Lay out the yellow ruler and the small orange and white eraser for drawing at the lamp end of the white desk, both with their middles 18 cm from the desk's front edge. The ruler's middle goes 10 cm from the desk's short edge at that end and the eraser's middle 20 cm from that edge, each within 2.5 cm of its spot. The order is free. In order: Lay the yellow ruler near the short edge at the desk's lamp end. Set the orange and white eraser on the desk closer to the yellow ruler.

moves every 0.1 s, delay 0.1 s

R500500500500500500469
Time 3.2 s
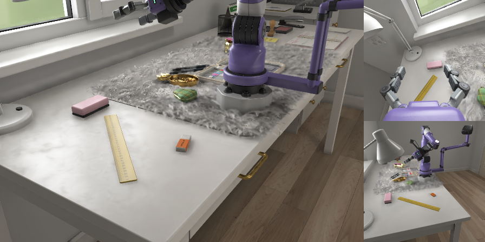C526 R469538459416542534548529583082

R499501498492501502500
R498502495479501506500
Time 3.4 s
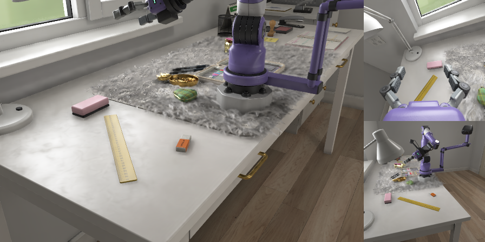C526 R469538459416542534548531582082

R498502493466502508500
R497503490456503507500
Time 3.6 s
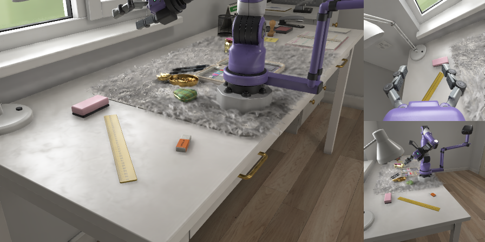C526 R469539458414543526547550573067

R497504489452504504500
R497504489450505500500
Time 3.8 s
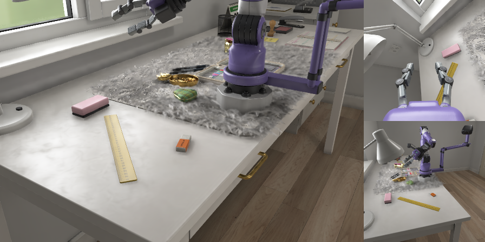C526 R468540456412546512546574549051

R497504488450507496500
R498505488450507493500
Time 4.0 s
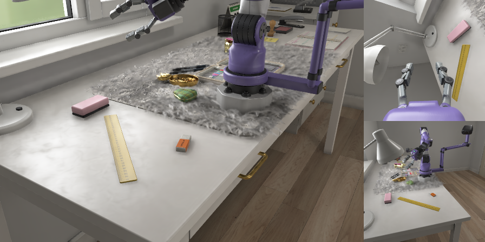C526 R467541453413549498548586516051

R498506489451508489500
R498505489453508484500
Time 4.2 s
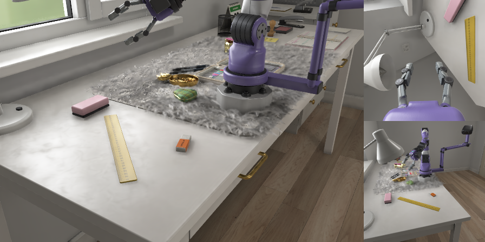C526 R467542450415550483553582480051

R498506488455508480500
R498507488456509476500
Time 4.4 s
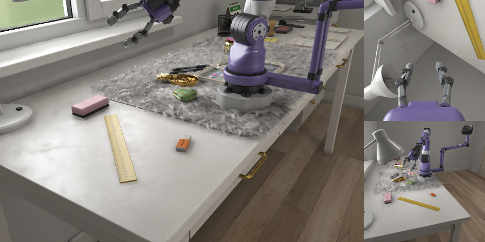C526 R466543448421553470560562450051

R498508489458511472500
R498509489461511469500
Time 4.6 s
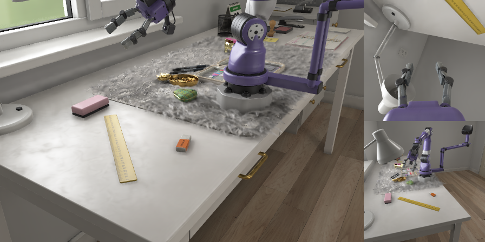C526 R466545445429556458565529430051

R498509489464512466500
R498510489467513463500
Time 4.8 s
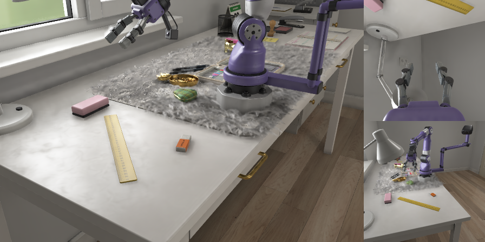C526 R465547443438558447560492421051

R498512489471514461500
R498513490475514459500
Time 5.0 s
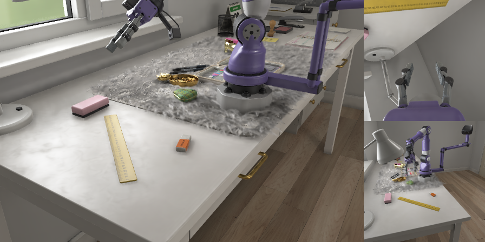C526 R465549440450560438544457422051

R499514490479515457500
R499515489483516455500
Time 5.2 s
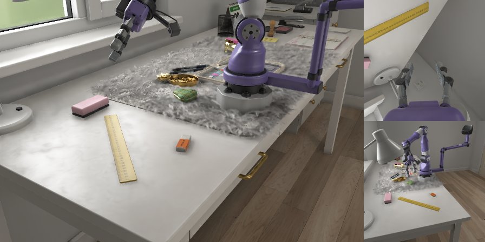C526 R464552438463563432518433428051

R499517489487517455500
R499520490491518454500
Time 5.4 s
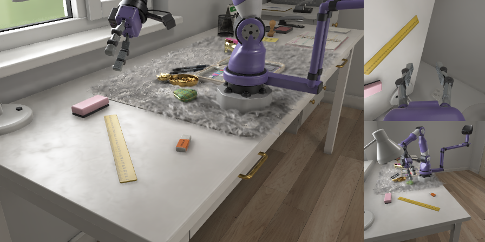C526 R464555435477565428484424437051

R498523491496520453500
R498527490501520453500
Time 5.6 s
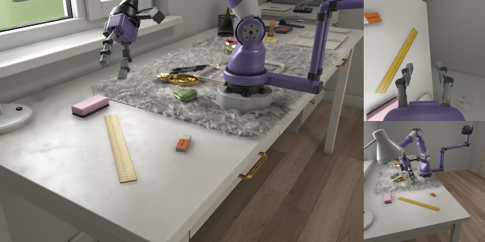C526 R464560433491567427449433445051

R499534490504520456500
R499542492507520460500
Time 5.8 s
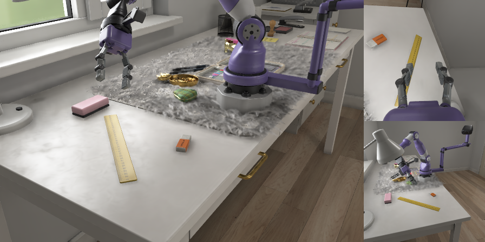C526 R463567431505570428422458454051

R499543494508516469500
R499539496506510481500
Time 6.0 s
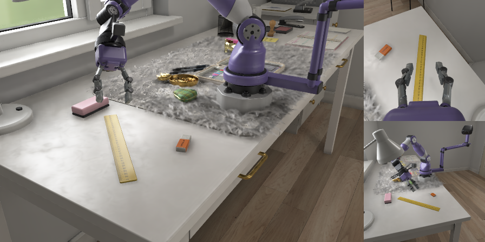C526 R463577429515571431408485464051

R499532498504506490500
R499525499502503496500
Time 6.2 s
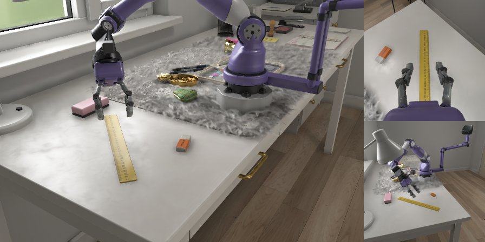C526 R463585428520572433405498469051

R500515500
hold
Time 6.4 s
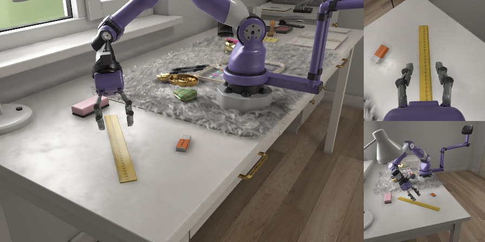C526 R463590428520572433404500471051

hold
hold
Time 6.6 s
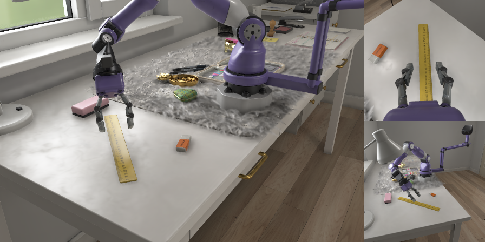C526 R463590428520572433404500471051

R500500500
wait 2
R500509500
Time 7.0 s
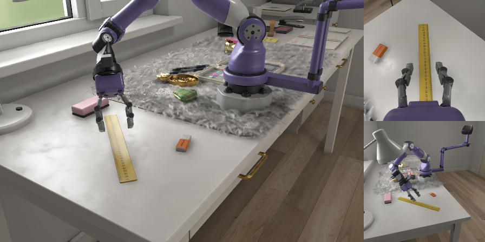C526 R463590428520572434404500471051

R500518500
R499519500
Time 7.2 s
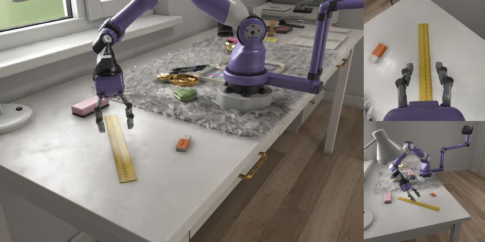C526 R463592428520572434404500471051

R500515500
R500509500
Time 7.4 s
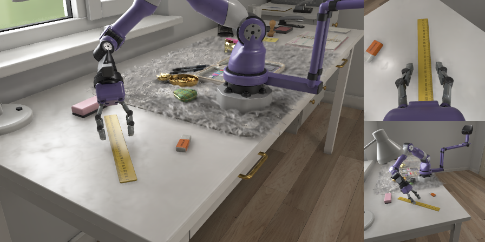C526 R463596428520572433404500471051

R500504500
hold
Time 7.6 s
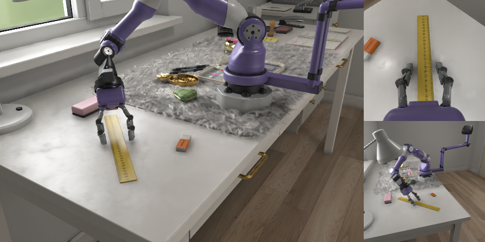C526 R463599428520572433404500471051

R500501500500500500477
hold
hold
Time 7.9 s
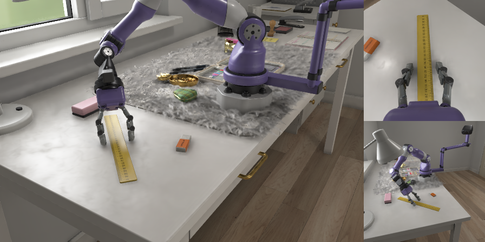C526 R463599428520572433404500471051

hold
hold
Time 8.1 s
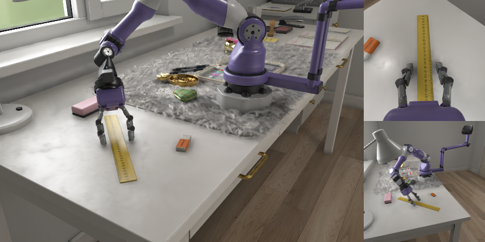C526 R463599428520572433404500471050

hold
hold
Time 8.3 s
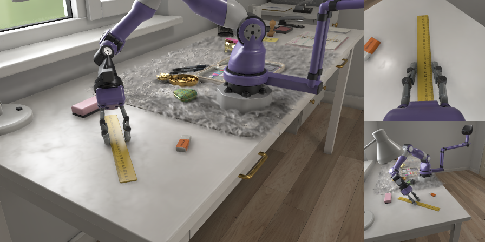C526 R463598429520572433404500471033

hold
R500502499501501500492
R500497499
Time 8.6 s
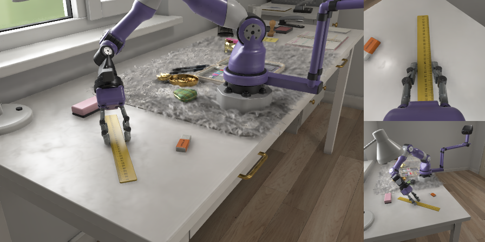C526 R463598429520572433404500471033

R500491499
R500484500
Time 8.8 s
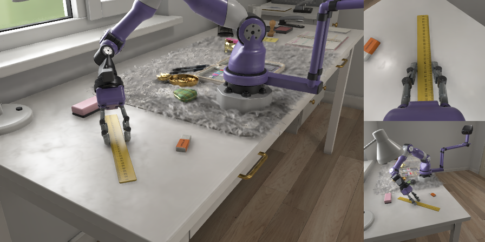C526 R463598428520572434404500471033

R500482500
R500488500
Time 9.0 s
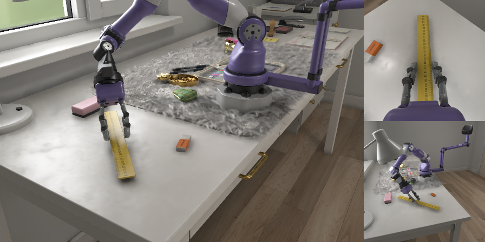C526 R463594428520572434404500472033

hold
hold
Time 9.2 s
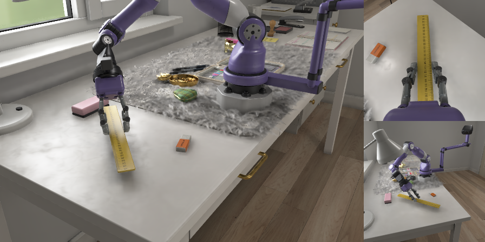C526 R463591428520572434404500471033

hold
R502498488499497500500
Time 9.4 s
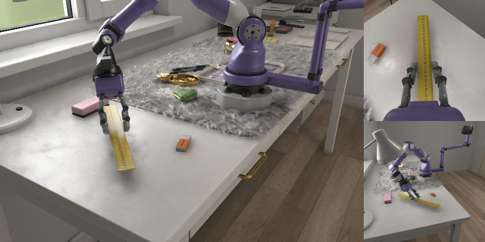C526 R463591428520572434404500471033

R504496475499495500500
R506497465500493500500
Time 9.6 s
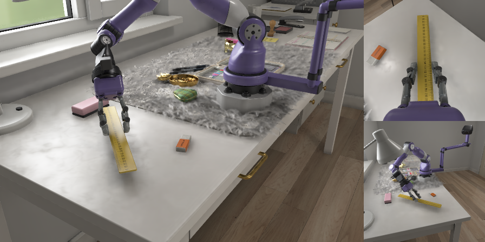C526 R463591425522572434405500469033

R506499459500492500500
R506502457500492500500
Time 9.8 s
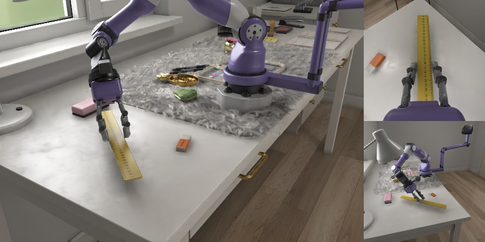C526 R465590416526572436407500463033

R506505459499492500500
R506509465499493500500
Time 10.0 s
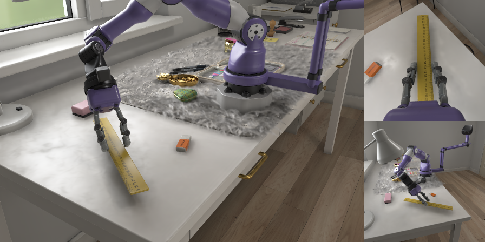C526 R466591407530572438410501457033

R504512472499495500500
R502513481499497500500
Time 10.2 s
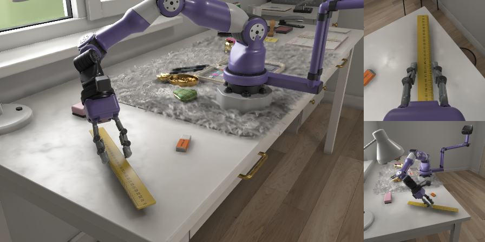C526 R468593400533572439412501452033

R501513490
R500510496
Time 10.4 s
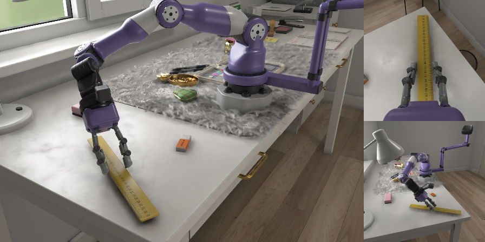C526 R468596396535572440413500451033

R499505499500500501500
hold
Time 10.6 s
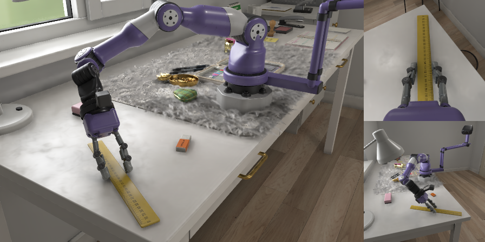C526 R468598395534572439413500451033

hold
R500501501500500500518
hold
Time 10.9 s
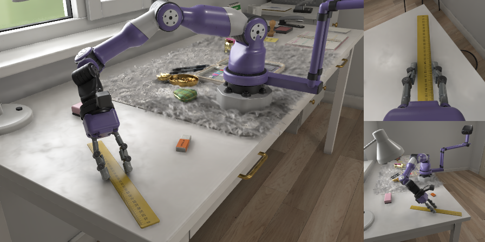C526 R468598395534572439413500451033

R500501500
hold
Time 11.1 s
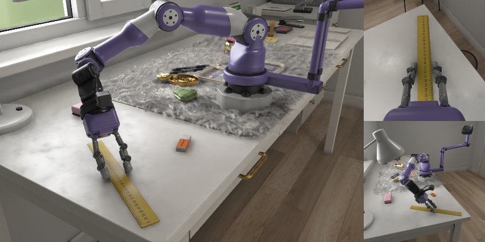C526 R468598396534572439413500451033

hold
hold
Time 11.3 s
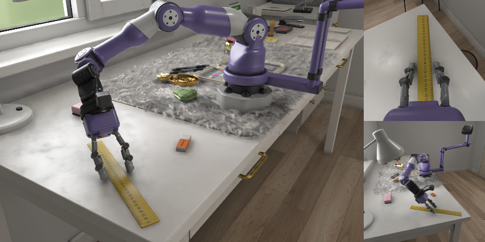C526 R468598396534572439413500451049

hold
hold
R500489500
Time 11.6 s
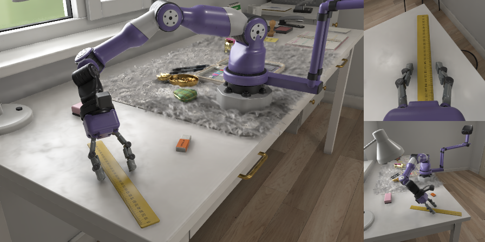C526 R468598396534572439413500451051

R501479501
R507478508501503498500
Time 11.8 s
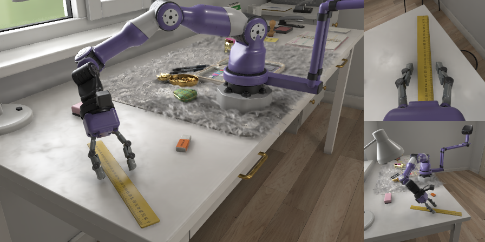C526 R468597395534572439413500451051

R514481515502506497500
R520486519502508497500
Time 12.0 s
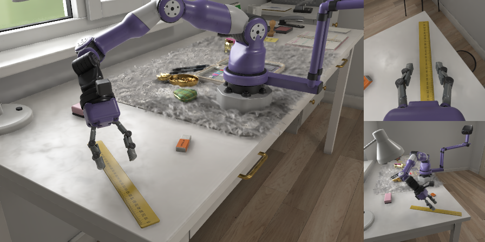C526 R469591397534572439412501452051

R524491521502510498500
R527495524502511499500
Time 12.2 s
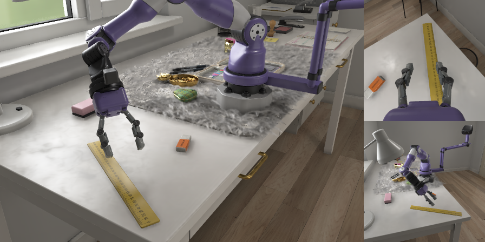C526 R473588401531572438409503458051

R530498527503511499500
R532502530503512500500
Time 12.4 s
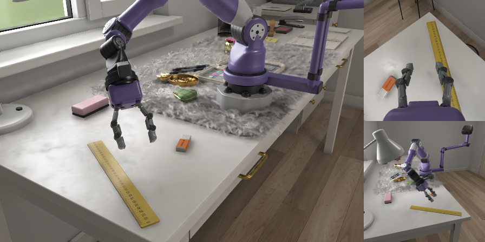C526 R478587405527572437407504464051

R533504531503513502500
R532504529503512503500
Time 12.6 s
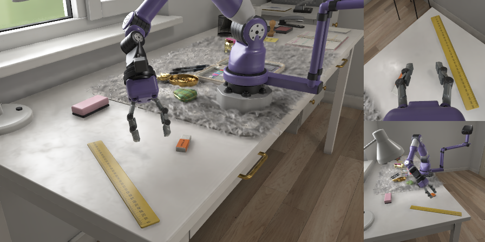C526 R486587413520574435403505476051

R529503525502510503500
R523502519502508502500
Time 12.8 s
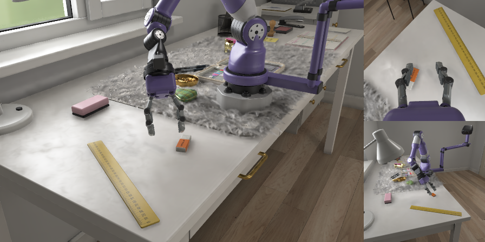C526 R493588419511575435401502486051

R516501514502506501500
R508501508501503501500
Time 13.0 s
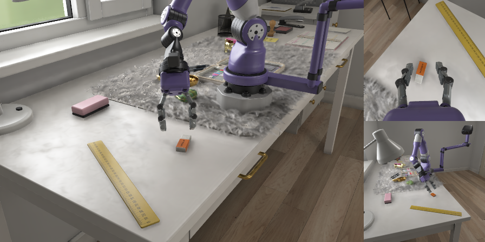C526 R499588424505576435400501492051

R503501502
hold
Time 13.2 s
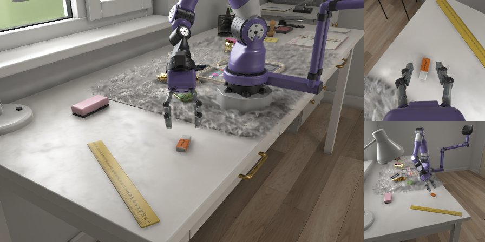C526 R501588426503577436400500495051

R500500500
hold
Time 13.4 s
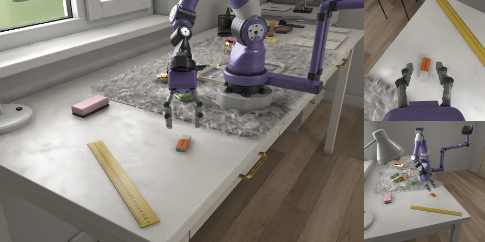C526 R501588426503577436400500495051

hold
R500510500
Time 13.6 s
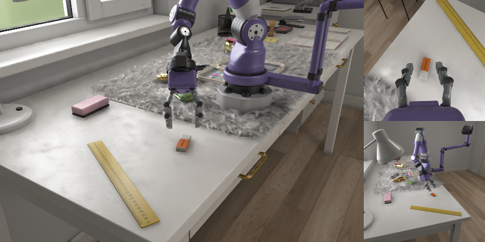C526 R501588426503577436400500495051

R500519500
R500520500
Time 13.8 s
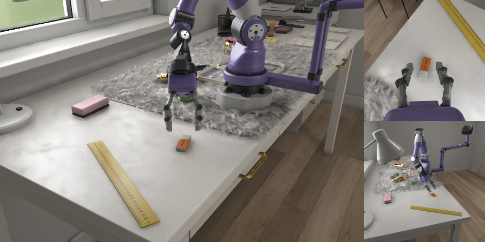C526 R501591426503577436400500495051

R499516501
R499509501
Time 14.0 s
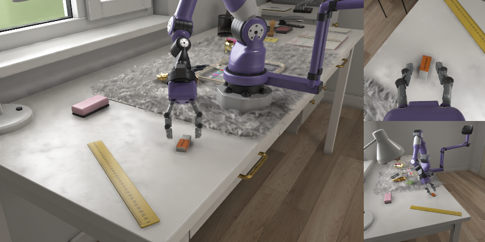C526 R501596426503577436400500495051

R500503500
hold
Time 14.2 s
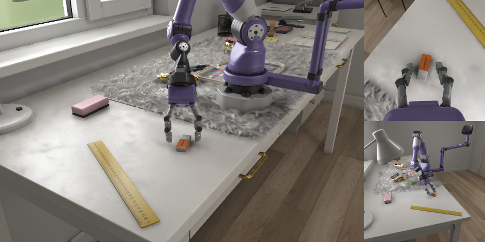C526 R501597426503577436400500495051

hold
R500500500500500500466
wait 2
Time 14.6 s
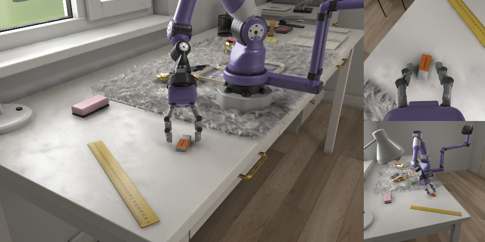C526 R501597426503577436400500495051

hold
hold
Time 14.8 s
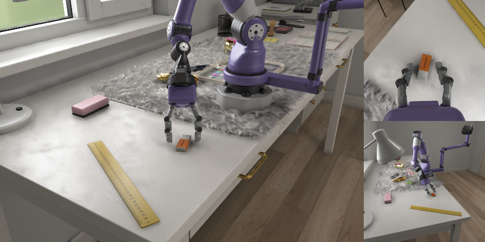C526 R501597426503577436400500495046

hold
hold
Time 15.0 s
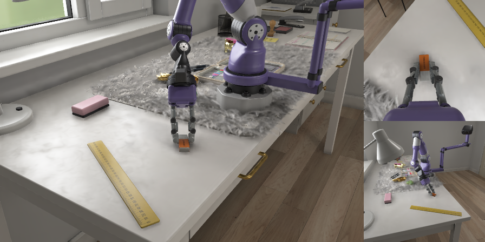C526 R501597426503577436400500495021

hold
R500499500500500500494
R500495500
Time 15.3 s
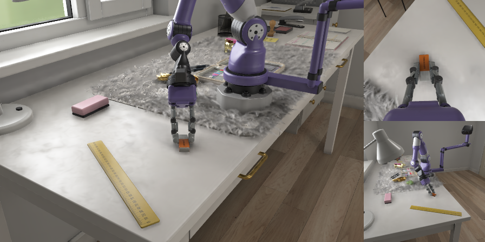C526 R501597426503577436400500495021

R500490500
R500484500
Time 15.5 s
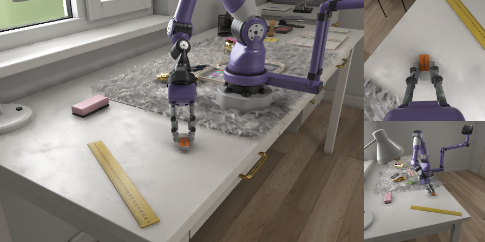C526 R501596426503577436400500495021

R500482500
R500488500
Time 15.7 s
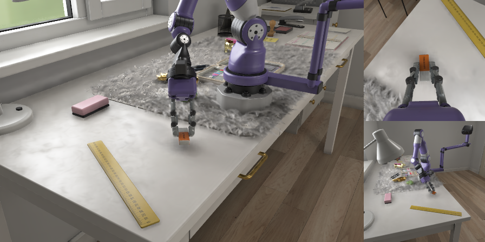C526 R501592426503577436400500495022

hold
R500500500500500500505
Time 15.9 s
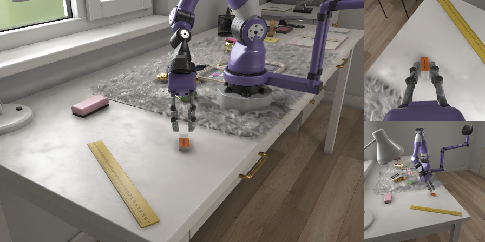C526 R501590426503577436400500495021

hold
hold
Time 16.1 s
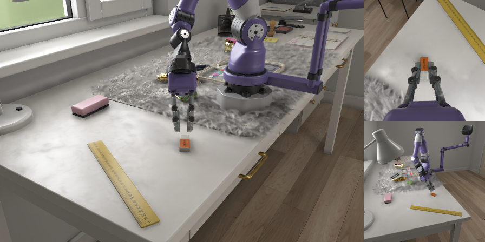C526 R501590426503577436400500495015

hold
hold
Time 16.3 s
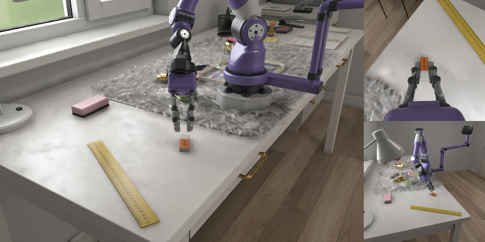C526 R501590426503577436400500495016

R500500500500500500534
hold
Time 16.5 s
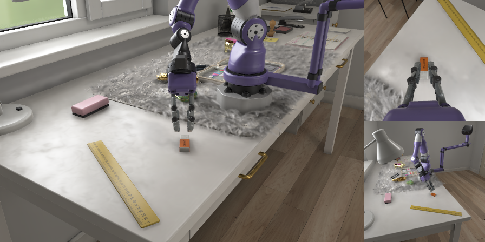C526 R501590426503577436400500495020

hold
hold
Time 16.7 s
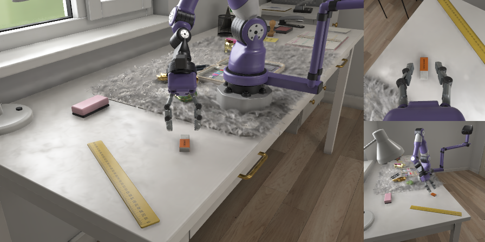C526 R501590426503577436400500495052

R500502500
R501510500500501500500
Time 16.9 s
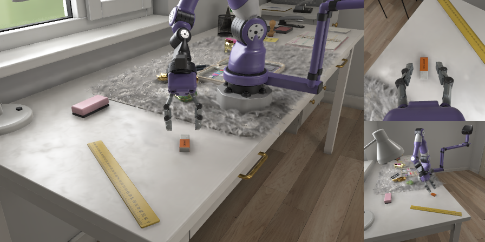C526 R501590426503577436400500495051

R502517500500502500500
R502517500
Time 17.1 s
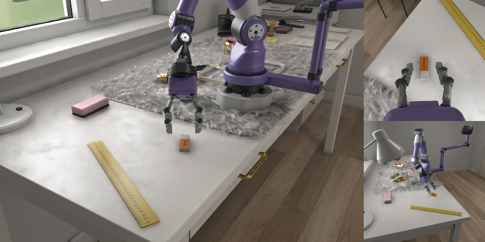C526 R501593426502577436400500496051

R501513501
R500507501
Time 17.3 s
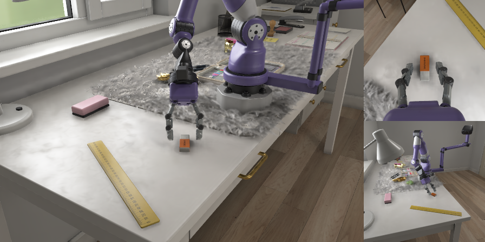C526 R502596426502577436400500497051

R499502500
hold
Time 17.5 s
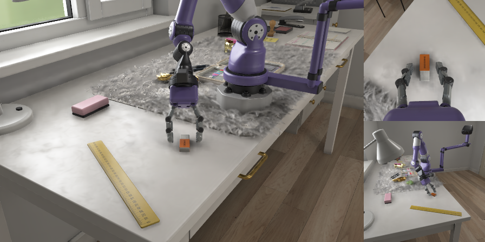C526 R501598426502577436400500497051

hold
R500500500500500499466
hold
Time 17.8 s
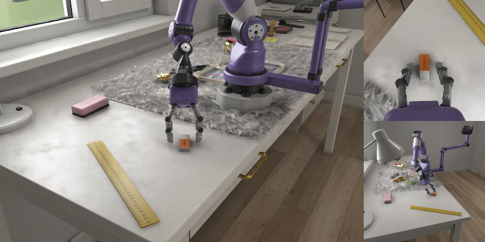C526 R501598426502577436400500497051

hold
hold
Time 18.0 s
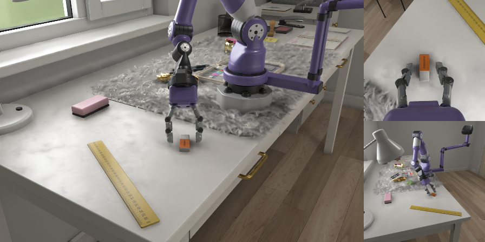C526 R501598426503577436400500497051

hold
hold
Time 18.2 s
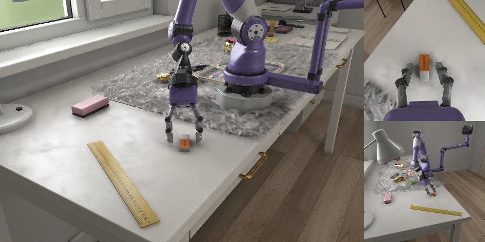C526 R501598426503577436400501497048

hold
hold
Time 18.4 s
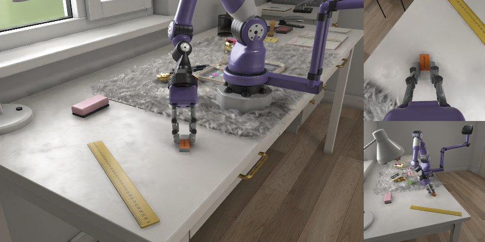C526 R501597426503577436400500497022

hold
R500497500500500500494
R500491500
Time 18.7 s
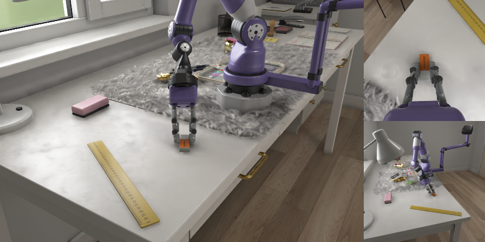C526 R501597426502577436400500497021

R500485500
R500482500
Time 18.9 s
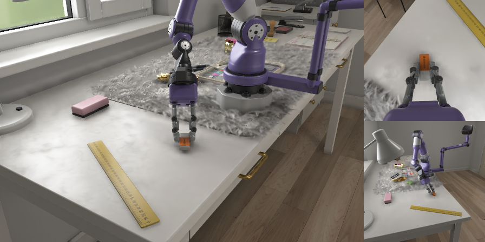C526 R501596426502577436400500497021

R500486500
hold
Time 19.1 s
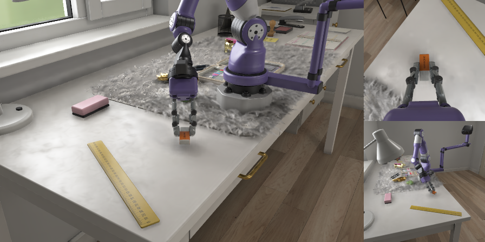C526 R501592426502577436400500497021

hold
R490498494
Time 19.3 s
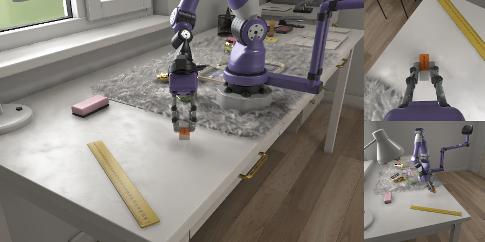C526 R501590426502577436400500497021

R478496488
R470499485500499500500
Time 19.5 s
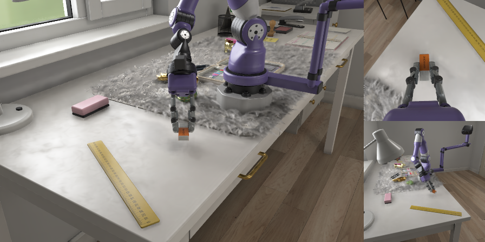C526 R500590425503577436400500497021

R467503483499499501500
R470509485499499501500
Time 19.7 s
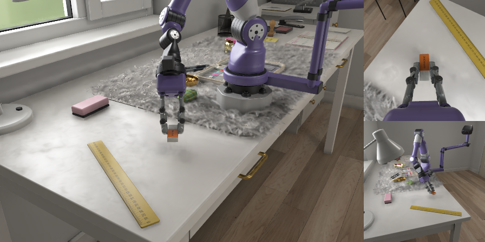C526 R493589422503577436400501496021

R477514489
R486516493
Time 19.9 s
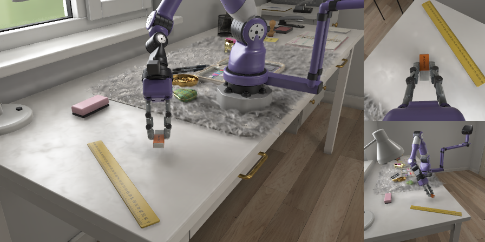C526 R486591418504576436400501494021

R493515497
R498510499
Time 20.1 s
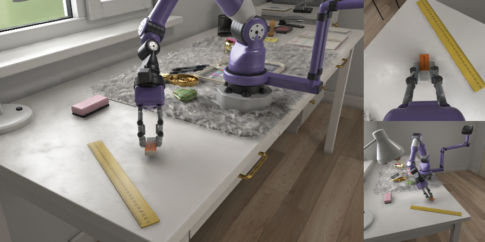C526 R483595417504576436400500494021

R500504500
R500501500
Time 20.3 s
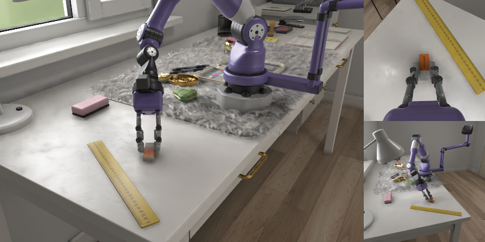C526 R482597416503576435400500495021

hold
R500501500
hold
R500501500500499500530
hold
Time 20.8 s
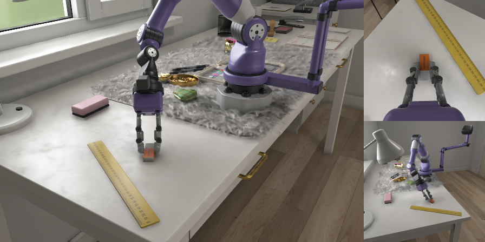C526 R482597416503576436400500495021

R500501500500500500500
hold
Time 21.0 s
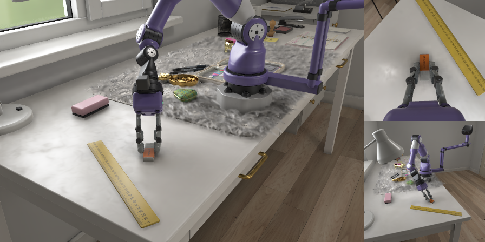C526 R482597416504576436400500494021

hold
hold
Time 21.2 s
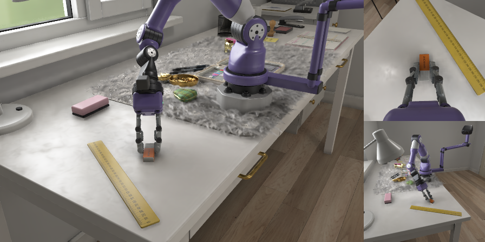C526 R482598416504576436400500494028

hold
hold
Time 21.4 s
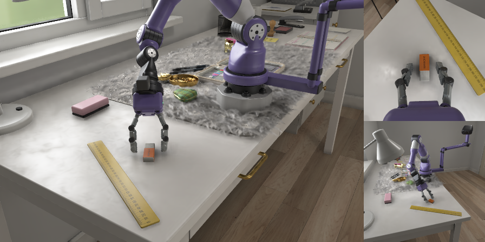C526 R482598416504576436400500494051

R500498500
R501489501
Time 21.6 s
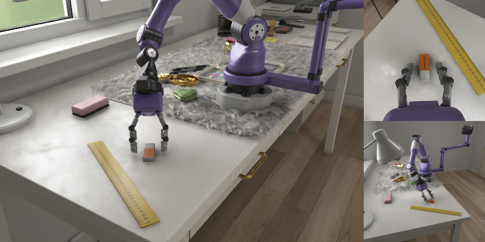C526 R482598416504576436400500494051

R503479501500500500531
R507471500
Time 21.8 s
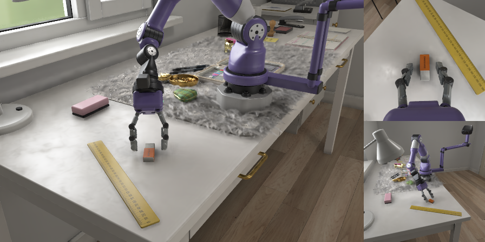C526 R482596416504576436400500494051

R512467501
R516469502
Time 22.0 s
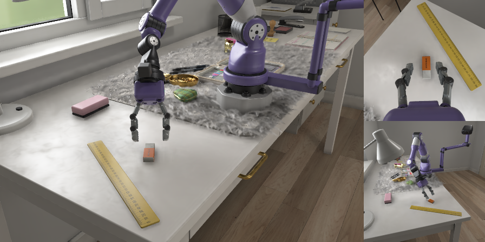C526 R484589417504576436400500494051

R519474502
R518480501
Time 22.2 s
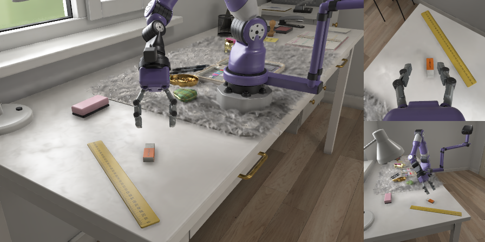C526 R487582417503576436400500495066

R515485501
R509493501
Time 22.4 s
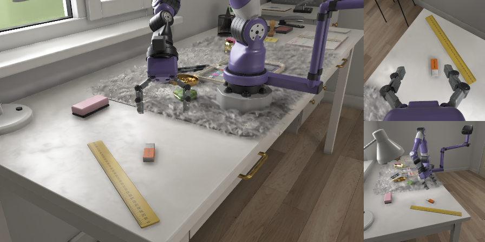C526 R491577417503576436400500495082

R503498500
hold
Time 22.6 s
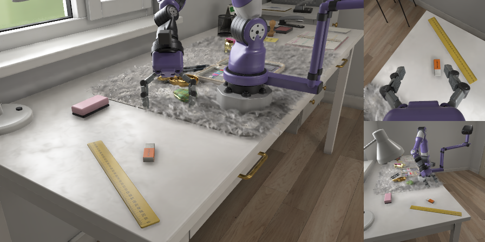C526 R494575418503577436400500495082

hold
hold
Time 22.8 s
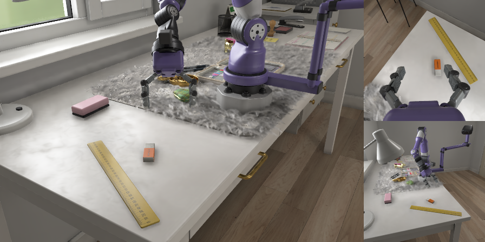C526 R494575418504576436400500494082

hold
hold
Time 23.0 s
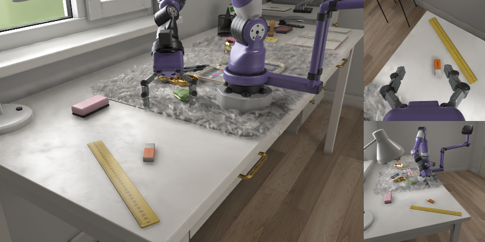C526 R494575418504576436400500494082

hold
hold
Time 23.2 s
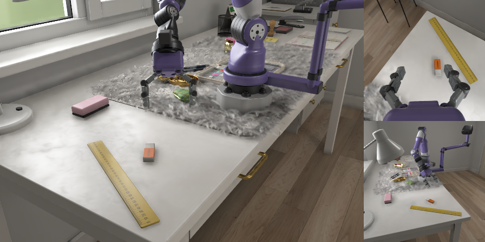C526 R494575418504576436400500494082

hold
hold
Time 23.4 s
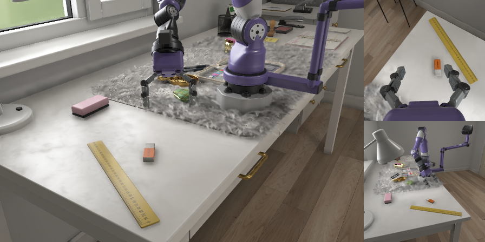C526 R494575418504576436400500494082

done
